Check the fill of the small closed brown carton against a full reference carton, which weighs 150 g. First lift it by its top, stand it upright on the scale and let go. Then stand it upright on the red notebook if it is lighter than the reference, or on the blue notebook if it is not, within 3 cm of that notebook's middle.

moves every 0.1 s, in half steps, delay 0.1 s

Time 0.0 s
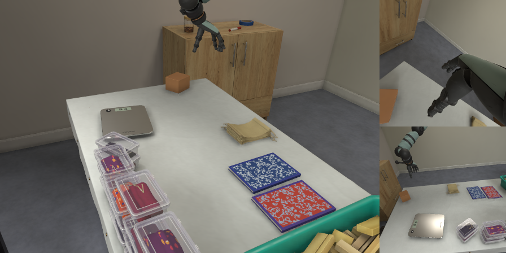C530 R521596587495600502588503546096t515488623i526605624m505606625r484606622l460602603e559510573

hold
R499502502501508503500
R497504501502520507500
R497504503500526511500
R494504504502530511500
R496504505502534511500
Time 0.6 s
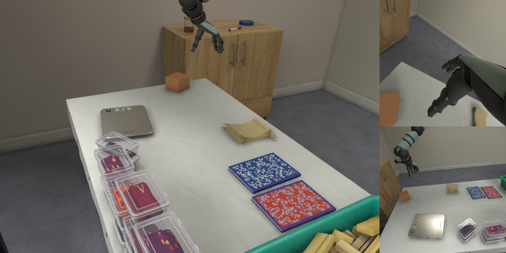C530 R520597588489599504595509529096t515488623i526605624m505606625r484606622l460602603e559511575

R495506502502534511500
R493506506502538511500
R494506504501542513500
R492506505501546513500
R490506505501548513500
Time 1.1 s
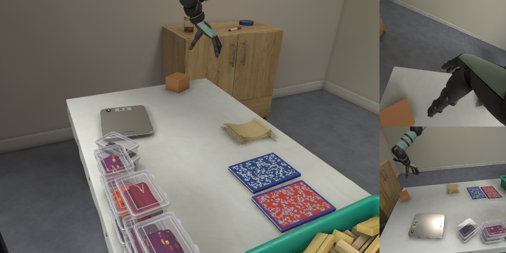C530 R518598589480597512597521492096t515488623i526605624m505606625r484606622l460602603e561511579

R492508505501550513500
R492508505499552513500
R490506505499552513500
R489506506500552511500
R489508506498552510500
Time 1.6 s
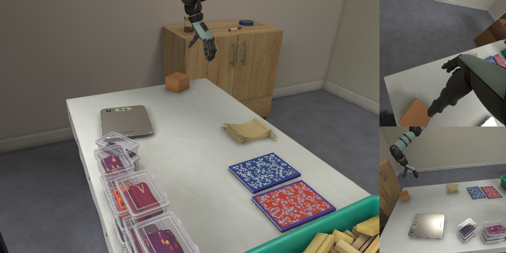C530 R515600591478595524579531447096t515488623i526605624m505606625r484606622l460602603e564512583

R488506508498552510500
R487504506496552509500
R487506506495552507500
R488504508495552507500
R489504506495552509500
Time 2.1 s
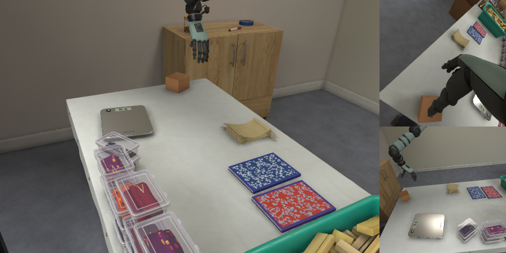C530 R511601593485594530540534415096t515488623i526605624m505606625r484606622l460602603e568514587

R488504508493552506500
R486504508493552506500
R486502509493552508500
R489502506491550507500
R486500509489550506500
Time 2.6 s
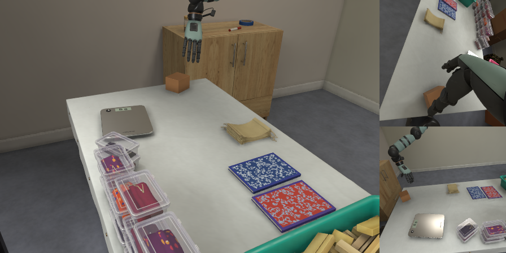C530 R508602595495596529491528404096t515488623i526605624m505606625r484606622l460602603e574520589

R486500509489552506500
R488502510487552506500
R488500510487552506500
R487498512486550508500
R489500511486550508500
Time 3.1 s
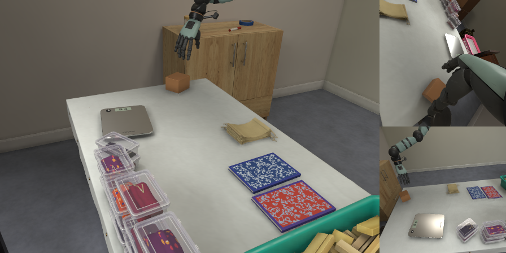C530 R505602598501598518445515418096t515488623i526605624m505606625r484606622l460602603e581527590

R489498511484550507500
R488496510484550507500
R487496512483550506500
R488498510481548505500
R489496513479548505500
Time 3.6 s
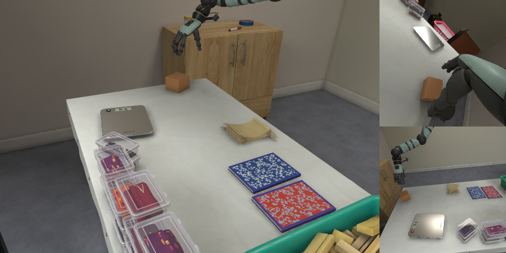C530 R501601600500600500412501452096t515488623i526605624m505606625r484606622l460602603e589534587

R491496512477548504500
R491496512477548504500
R489496511475546503500
R489494511473546503500
R489494513473546503500
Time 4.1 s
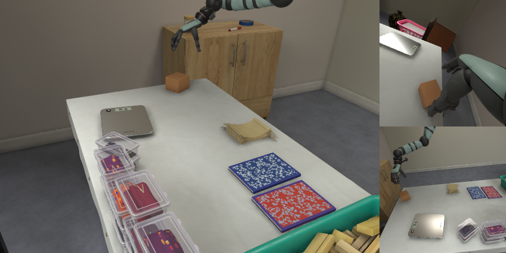C530 R498600603493597478400492497096t515488623i526605624m505606625r484606622l460602603e595539584

R491496512473544504500
R491494512473542504500
R491494512473540504500
R492496510474536505500
R495496509477530504500
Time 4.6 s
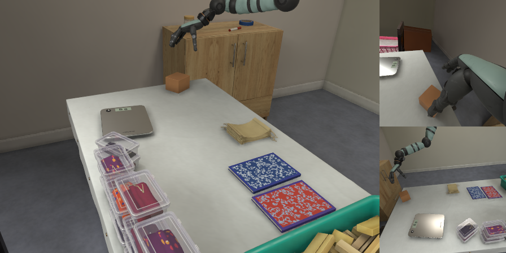C530 R495598605477588459408493538096t515488623i526605624m505606625r484606622l460602603e600542581

R493496506478528502500
R493496508480526503500
R495498507481524504500
R499498504486516503500
R497498501
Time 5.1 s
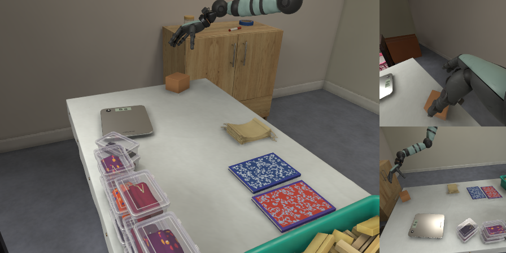C530 R493597606464579450418500558096t515488623i526605624m505606625r484606622l460602603e602544579

R497500501500502500500
hold
R501500498
R500504500
R500516500e500516500
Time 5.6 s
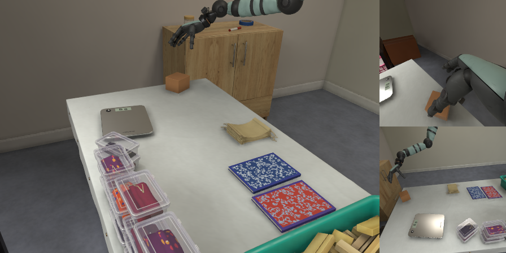C530 R493597606464579450419500559096t515488623i526605624m505606625r484606622l460602603e602544579

R500530500e500532500
R500542500e500540500
R500550500e499540502
R500546500e499540502
R500540500e500540500
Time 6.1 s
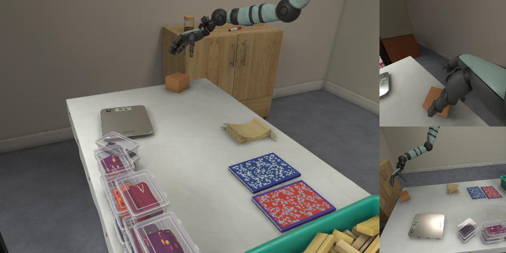C530 R493609606464579450419500559096t515488623i526605624m505606625r484606622l460602603e602554579

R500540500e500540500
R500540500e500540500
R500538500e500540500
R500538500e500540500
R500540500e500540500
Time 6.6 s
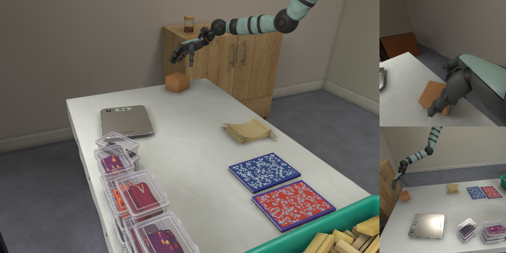C530 R493620606464579450419500559096t515488623i526605624m505606625r484606622l460602603e602565579

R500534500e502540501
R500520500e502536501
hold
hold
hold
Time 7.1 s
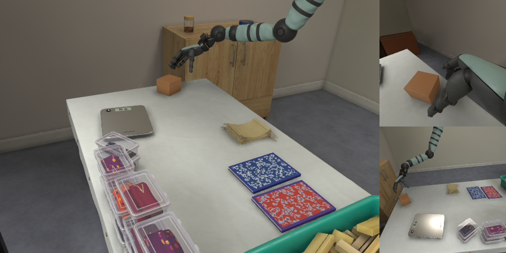C530 R493624606464579450419500559096t515488623i526605624m505606625r484606622l460602603e602572579

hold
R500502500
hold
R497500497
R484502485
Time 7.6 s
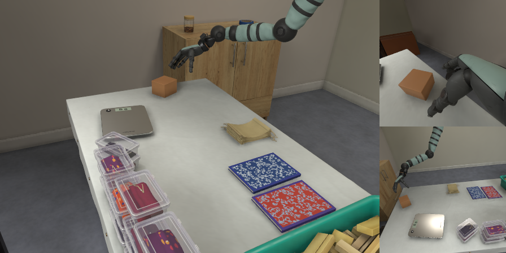C530 R493624606464579450419500559096t515488623i526605624m505606625r484606622l460602603e602572579

R470504471
R453504454
R445510447500502500500
R450524451
R463536462
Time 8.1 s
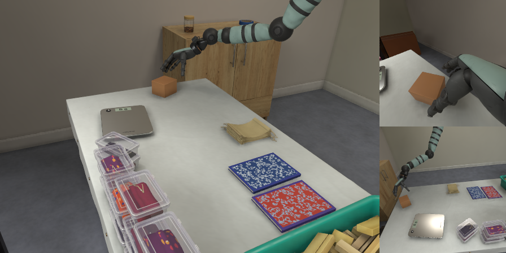C530 R481627595464579450419500559096t515488623i526605624m505606625r484606622l460602603e595570575

R478542479
R492542488t500502501i500498501m500498500r500498500l500498501
R497534497t500505501i500495501m500495500r500495500l501497502
R497524497t500504501m500495500
Rt500503501i500499500m500501500r500496500l501498501
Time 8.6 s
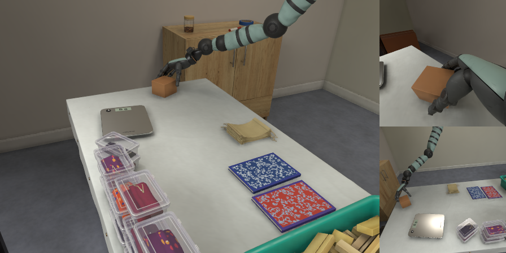C530 R477637591464579450419500559094t515492624i525601625m505602625r484602622l461599605e589566575

R501504498i500499500m500499500r500499500
Rt500501500m500498500r500499500
hold
hold
R491500490t500498500i500502500m500502500r500502500l499503498
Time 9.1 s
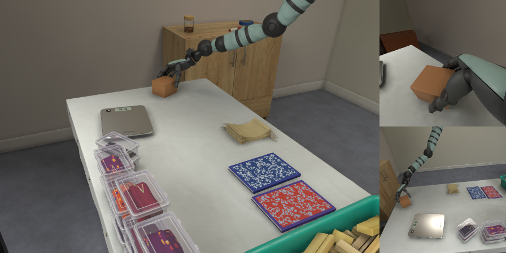C530 R478638591464579450419500559092t515494624i525600625m505600625r484600622l462596606e589566575

R481498482499502502500t499500500i500499500m500499500r500499500l500501499
R477498481t500501500i500499500m500499500r500499500
R484500485r500499500
R490498492
hold
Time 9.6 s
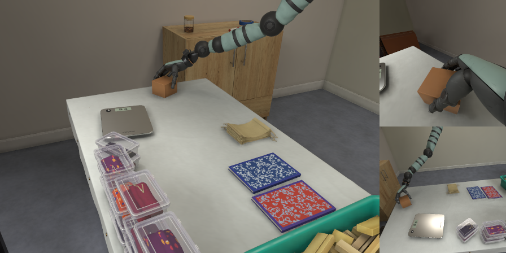C530 R473637587463578450420500560091t515494624i525600625m505600625r484600622l462594607e586565574

hold
Rt500502500i500498500m500498500r500498500l501497501
Rt500505500i500495500m500495500r500495500l501494502
Rt500505500m500495500l500499501
Rt499500500i500495500m500495500r500495500
Ri500495500m500495500r500495500
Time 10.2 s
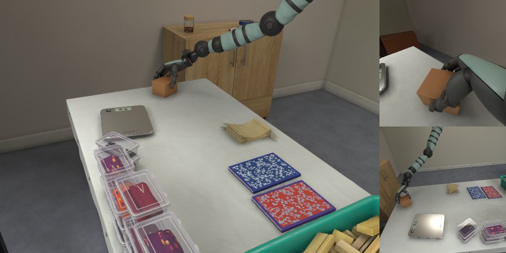C530 R473637587463578451420500560084t516497624i525595626m505595625r485595622l463590609e586565574

Ri500495500m500495500r500495500
Ri500495500m500495500r500495500
Ri500495500m500495500r500495500
Ri500501500m500495500r500495500
Rt500506501i500499500m500500499r500499500l500499500
Rt501511502i500497500
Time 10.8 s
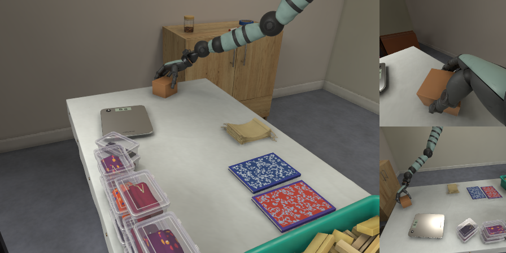C530 R473637587463578451420500560081t515493624i524589625m505588625r486588622l463590609e586565574

Rt501516502i500494500m500499500r500499500
Rm500497500
Rt498512501i500494500m500496500r500498500
R501500498t498510501i500493500
R501496498
R500492500
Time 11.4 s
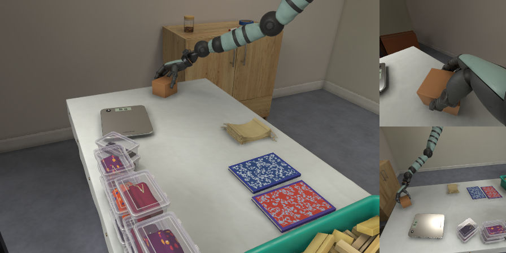C530 R473637587463579451420500560076t516498624i524588625m505589625r486588622l463589609e586565574

R497482501r500498500
R498472499
R496458494
R491448490
R484448485
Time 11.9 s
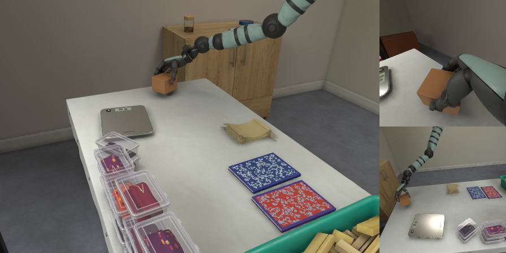C530 R473629586463578451420500560076t515498624i524588625m505588625r486588622l463589609e589568572

R485460483
R492480488
R497494497
hold
hold
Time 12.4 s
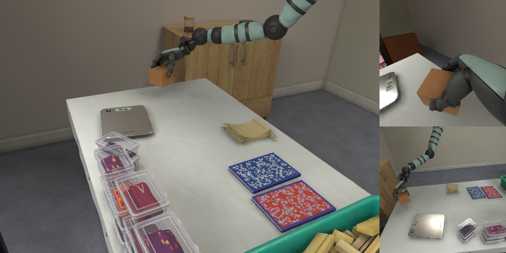C530 R470622583463578451420500560076t515498624i524588625m505588625r486588622l463589609e589568571

B499501500
B495507500
B486519500
Rt498510501m500497500 B477531500
B470539499
B467542499
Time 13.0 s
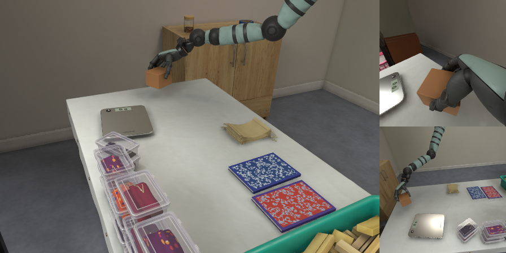C530 R465622573463578450420500560076t515497624i524588625m505588625r486588622l463589609e582568557

B469540500
B475534500
B483523500
B493510500
hold
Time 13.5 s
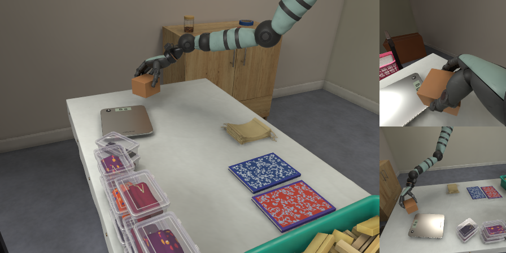C530 R455622552462578450420500560076t515497624i524588625m505588625r486588622l463589609e574568539

hold
R500498500
hold
hold
hold
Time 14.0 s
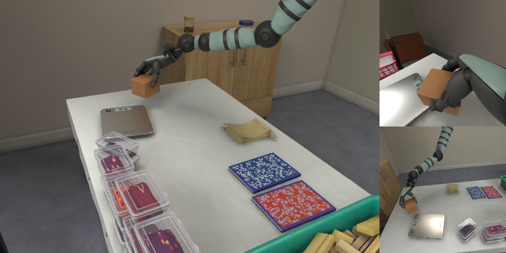C530 R455622553463578451420500560076t515497624i524588625m505588625r486588622l463589609e574568540

R496500483500502500500
R489500462500504500500
R483500433500508500500
R478500419500512500500
R475500404500514500500i500495500l499500500
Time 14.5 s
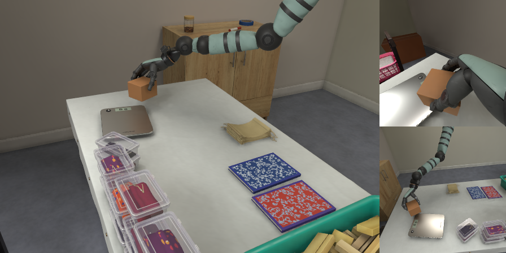C530 R452622540460578453424500565076t514497624i524588625m505588625r486588622l463589609e574569532

R474500400501516498500t500511501i500495500l499500500
R473500397501518498500i500495500l499500500
R473504402502516501500l499500500
R477512414502512501500l499500500
R481520428500510500500l499499500
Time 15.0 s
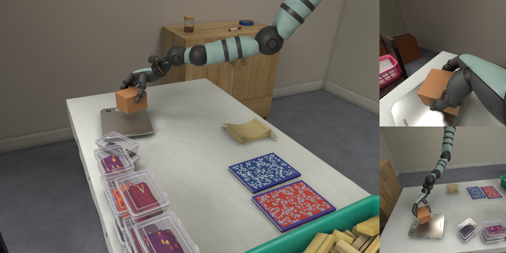C530 R445624514454579459434500575075t514498624i524588625m505588625r486588622l463590609e569567516

R485528449500508500500l499499500
R490532466l499498501
R496530483l499497501
R498522493l499497501
R501516498i500494500l499498500
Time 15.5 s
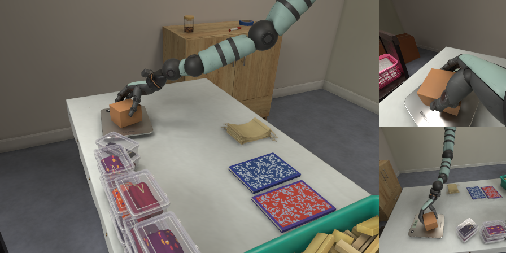C530 R443631505452579461436500577075t515498624i524588625m505588625r486588622l463589609e562562511

R500508500i500494500l498499500
Ri500494500l498499500
R499502502i500494500l499498500
Ri500494500l499498500
Rt501510501i500494500l498498500
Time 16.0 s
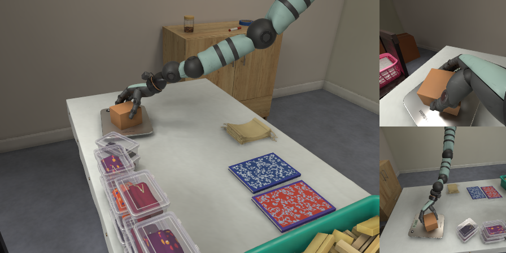C530 R442632505452579461436500577075t515498624i524588625m505588625r486588622l463588609e561561511

Ri500494500l499497501
Ri500494500l499497501
R502502501i500494500l498498500
Ri500494500l498499500
Ri500494500l498498500
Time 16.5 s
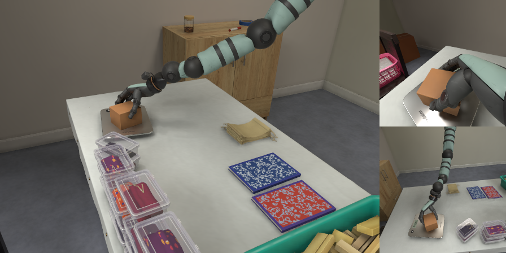C530 R442632505452579461436500577075t515498624i524588625m505588625r486588622l463588609e561561511

Ri500494500l498497501
Ri500494500l498497501
Ri500494500l498498500
Rt500505501i500497500m500499500r500499500l499499500
Rt499500500i500501500m500500501r500501500l500500499
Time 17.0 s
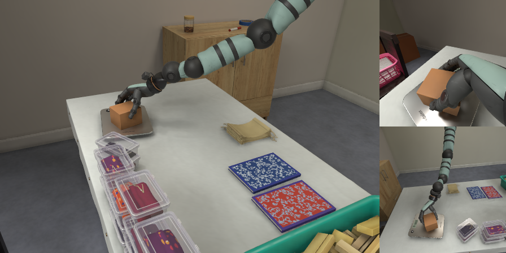C530 R442632505452579461436499577076t516498624i524588625m505588625r486588622l463587609e561561511

Rt500499500m500501500l500501500
Rr500501500l500499501
Rt500500501i500501500m500501499r500501500l500502500
Rt500499500m500501500r500502500
Rt500497500i501505500m500505500r500505500l499504499
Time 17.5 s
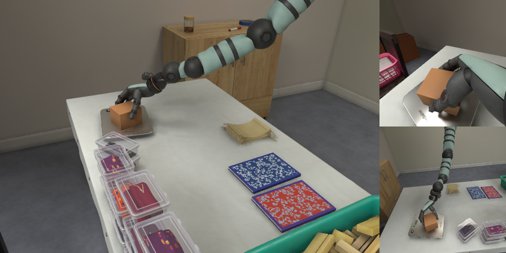C530 R443633505452579461436500577081t516494624i524590625m505590625r485590622l463590608e561561511

Rt500494499i501512500m500510500r499510500l498507498
Rt500492498i501513499m500513500r499512500l498510496
Rt500496499i501509499m500510500r499508500l498508496
R500498500r499506500
Rm500502500
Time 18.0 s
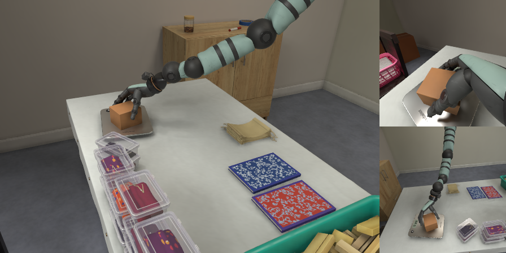C530 R443632505452579461436500577096t515487623i526605624m505605625r484604622l461600604e561561511

Rt500501500
hold
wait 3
Rt500501501
hold
hold
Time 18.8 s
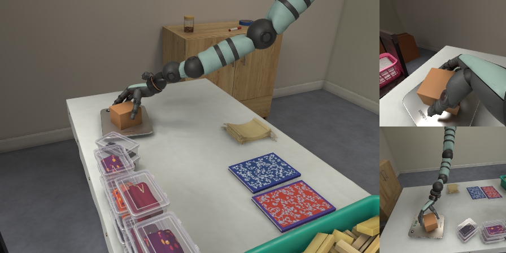C530 R443632505452579461436500577096t516488623i526605624m505605625r484606622l461600604e561561511

hold
hold
hold
hold
hold
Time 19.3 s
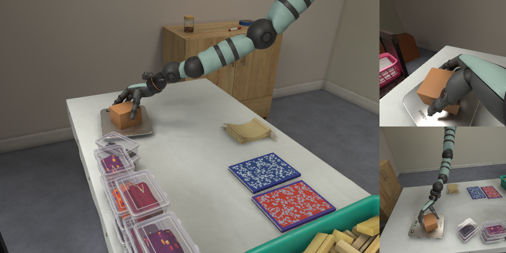C530 R443632505452579461436500577096t516489623i526605624m505605625r484606622l461600604e561561511

hold
hold
hold
hold
hold
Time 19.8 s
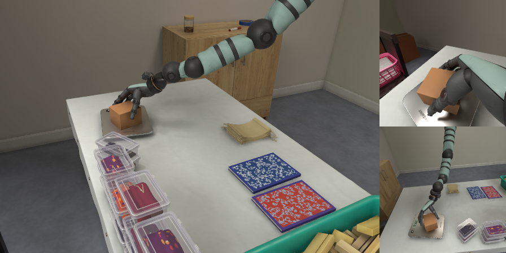C530 R443632505452579461436500577096t516489623i526605624m505605625r484606622l461600604e561561511

hold
hold
hold
hold
hold
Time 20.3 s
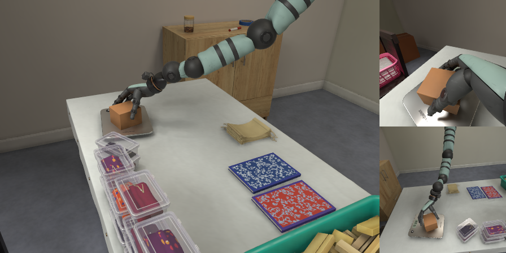C530 R443632505452579461436500577096t516489623i526605624m505605625r484606622l461600604e561561511

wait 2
R499496497501500496500t499506501i499494501m500497500r500497500l501497502
R500494494504500495500t499508501i499492501m500495500r500495500l501496502
R500494494i499493501m500495500
R503500497501500498500t500505500i500495500m500495500r500495500l501498501
Rt500504500i500495500m500495500r500495500l500498501
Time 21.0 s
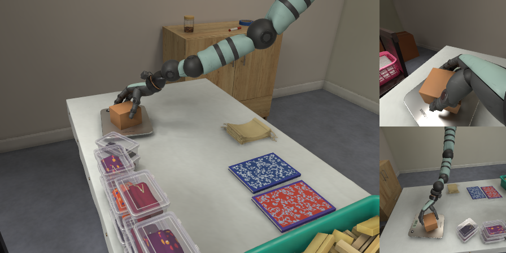C530 R443632505455581462436500577086t515497625i525596626m505599625r484600622l462596606e561561510

R498498499t500504500m500495500r500495500l500498501
Rt500504500i500496500m500495500r500495500l501497501
Rt501500500i500501500m500495500r500495500l501496502
Rt500499500m500495500r500495500
Ri500501500m500495500r500495500l501497501
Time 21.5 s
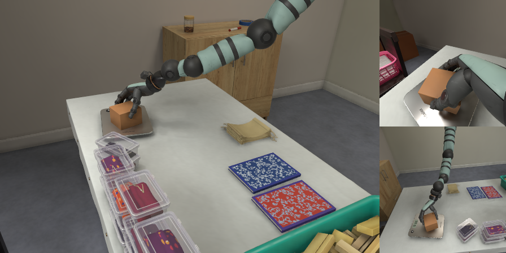C530 R443632505455581462436500577079t515499624i525594626m505592625r485592622l462592608e561561510

Rt500506500i500497500m500501500r500495500l501496501
Rt500512501i500495500m500501500r500497500
Rt500516501i500493501m500499500r500499500
Rt500513501r500498500l500497501
hold
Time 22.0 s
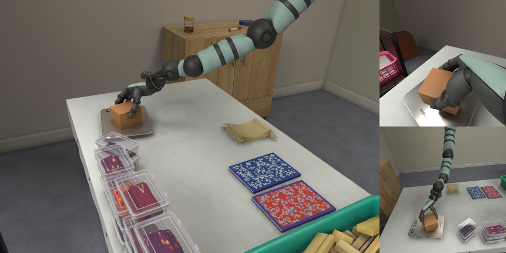C530 R443632504455581462436500577076t516501625i525592626m505592625r485591622l463590608e561561510

R500498500
R500496500m500498500
R500492500t499512500
R501480498i500495500
R502468494
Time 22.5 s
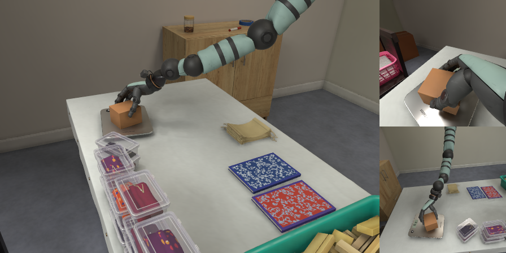C530 R443629504455581462436500577075t516501624i525591626m505592625r485591622l463590609e562562510

R508460484
R514460475
R511474483
hold
R497498501
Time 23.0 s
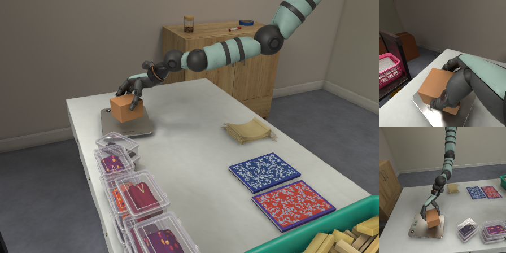C530 R445621501455581462436500577075t516501624i525591626m505592625r485591622l463590609e567565508

hold
hold
R500500500
R507500494
R522500483500498500500
R540502468500494500500
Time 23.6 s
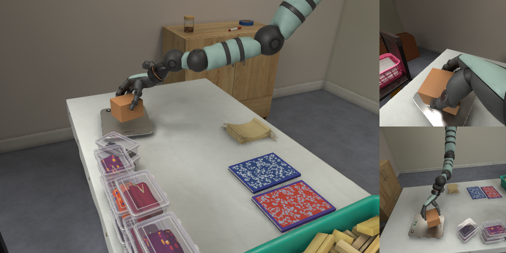C530 R447621499455581462436500577075t516501624i525591626m505592625r485591622l463590609e569567508

R558502456500490500500
R570500446500488500500
R579500440500486500500
R580500437500484500500
R580502437500484500500
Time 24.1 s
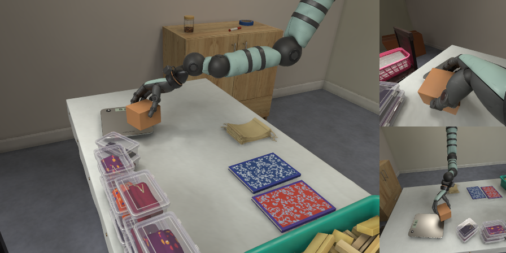C530 R467622484460581457427500569075t516501624i525591626m505592625r485591622l463590609e588576507

R580500437500482500500t498512501
R579500438500480500500
R579500438498478499500
R580502437498478499500
R580502437500478500500
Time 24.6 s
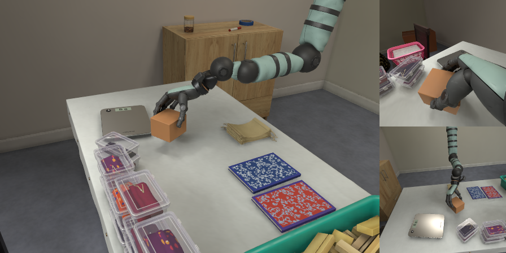C530 R489622467468581450416500554075t515501625i525591626m505591625r485591622l463590609e605581511

R578500436500476500500
R578498438500476500500
R579500438498476499500
R580500437498476499500
R579500438500478500500
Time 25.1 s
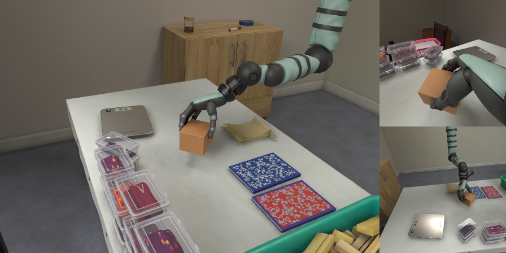C530 R512622449480581445406500534075t515501625i525591626m505591625r485591622l463590609e617583516

R578500436500478500500
R580500437498478499500
R580500437498478499500
R580500437500478500500
R578500436500480500500
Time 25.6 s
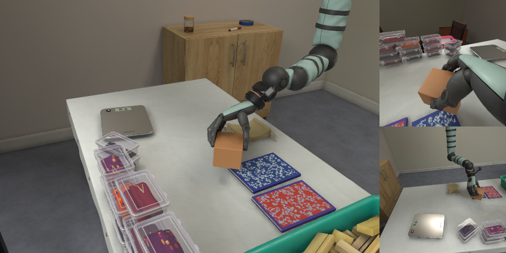C530 R535622431492581442401500514075t515501625i525591626m505591625r485591622l463590609e621583520

R578500436500482500500
R580500437500484500500
R580498437500484500500t500512500i500496500
R580500437501486498500
R578506438499488497500
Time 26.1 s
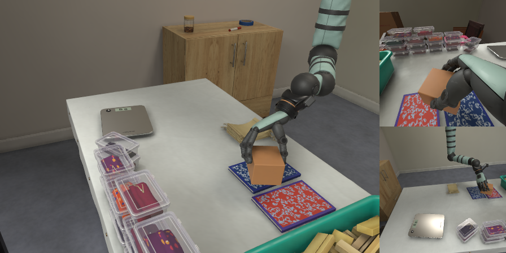C530 R558622414500581441400500499075t515501624i525591625m505592625r485591622l463590609e620583518

R571514444498492499500
R560524455500496500500
R546534464
R528540477
R512538490
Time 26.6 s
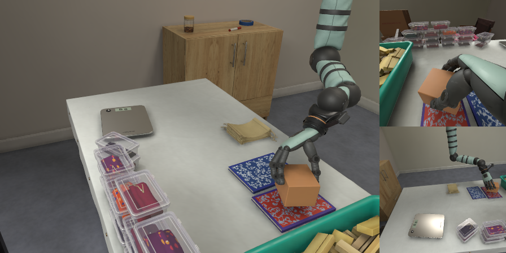C530 R573630402503581441400500495075t516501624i525591625m505592625r485591622l463590609e620582511

R506528496
R503520499
R500512500
R498506499
hold
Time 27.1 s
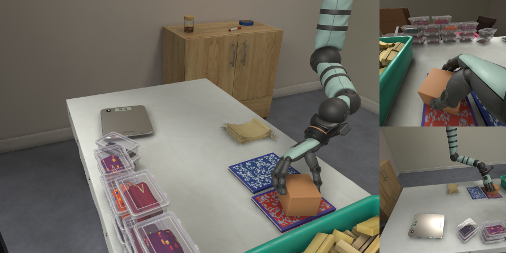C530 R573634402503581441400500495075t516501624i525591625m505591625r485591622l463590609e620582510

hold
R501504503
Rl500497501
R500500500l500497501
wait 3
R500500500
hold
hold
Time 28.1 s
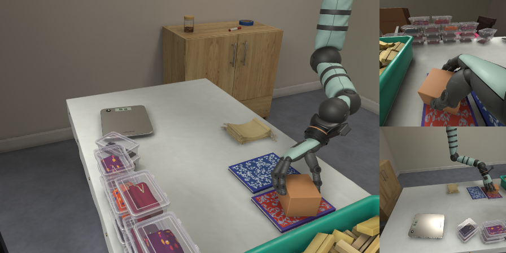C530 R573634401503581441400500495075t516501624i525591625m505591625r485591622l463590609e620582510

hold
Rt499508501i500497501m500499500l500498501
R501502503t500502500i500499500r500499500l500499500
Rt500499500i500501500m500501500r500501500l500501500
R501504503
Ri500502500m500502500r500502500
Rt499500500m500502500l500502499
Rt500497500i500504500m500504500r500504500l499504499
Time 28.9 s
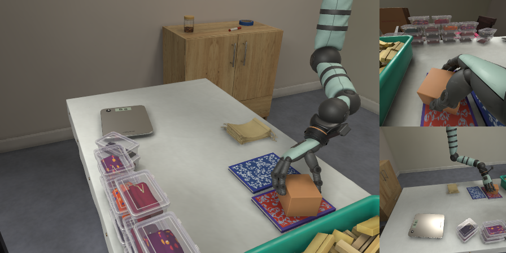C530 R573635402503581441400500495080t516498624i525593626m505593625r485592622l463591608e620582511

Rt499494500i501507500m500507500r499508500l498507497
Rt499491499i501508500m500509500r499510500l498509496
Rt500492499i501509499m500510500r499510500l498509496
Rl499505497
hold
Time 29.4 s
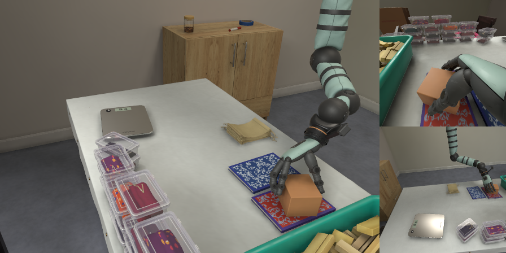C530 R573635402503581441400500495096t515488623i526604625m505606626r484605622l461601604e620582511

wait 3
R500498500
hold
hold
R500498500
R500496500
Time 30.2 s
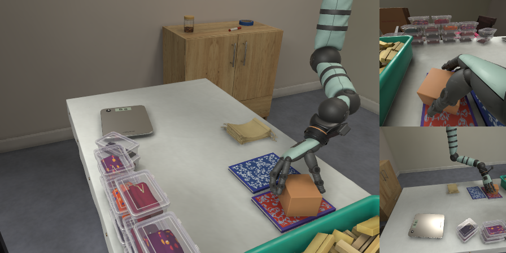C530 R573634402503581441400500495096t515487623i526604625m505606625r484606622l461599605e620582511

R500492500
R500482504
R498468510
R499450519
R498436527
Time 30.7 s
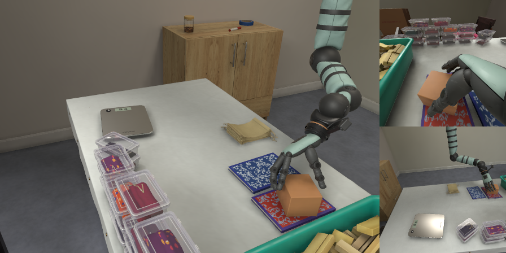C530 R573629404503581441400500495096t515487623i526604625m505606625r484606622l461599605e620583513

R499432536
R498436538
R499450532
R498466521
R498482510
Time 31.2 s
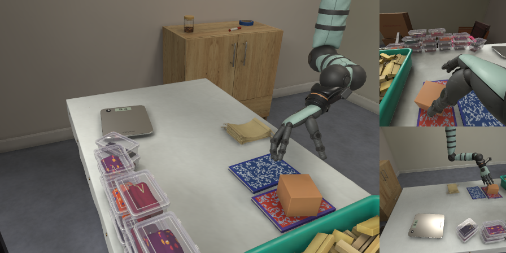C530 R573612413503581441400500495096t515487623i526604625m505606625r484606622l461599605e621583518

hold
hold
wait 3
R499498497
hold
hold
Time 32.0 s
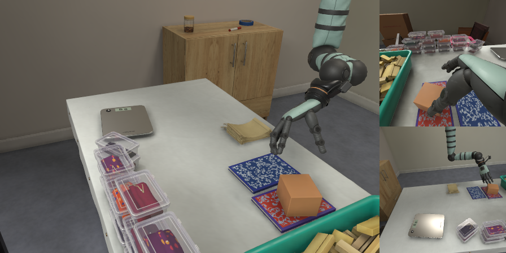C530 R572611413503581441400500495096t516487623i526604625m505606625r484606622l461599605e621583518

hold
hold
hold
hold
hold
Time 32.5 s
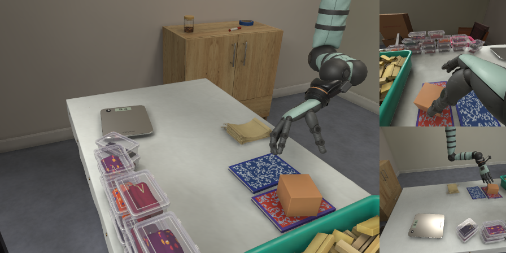C530 R572611413503581441400500495096t516487623i526604625m505606625r484606622l461599605e621583518

hold
hold
hold
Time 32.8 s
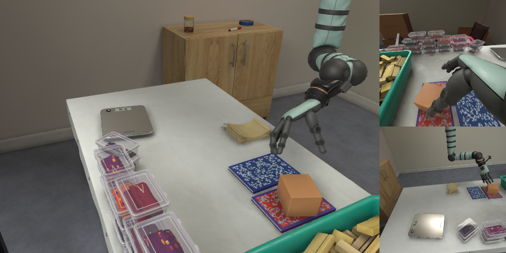C530 R572611413503581441400500495096t516487623i526604625m505606625r484606622l461599605e621583518

hold
hold
hold
hold
hold
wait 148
done
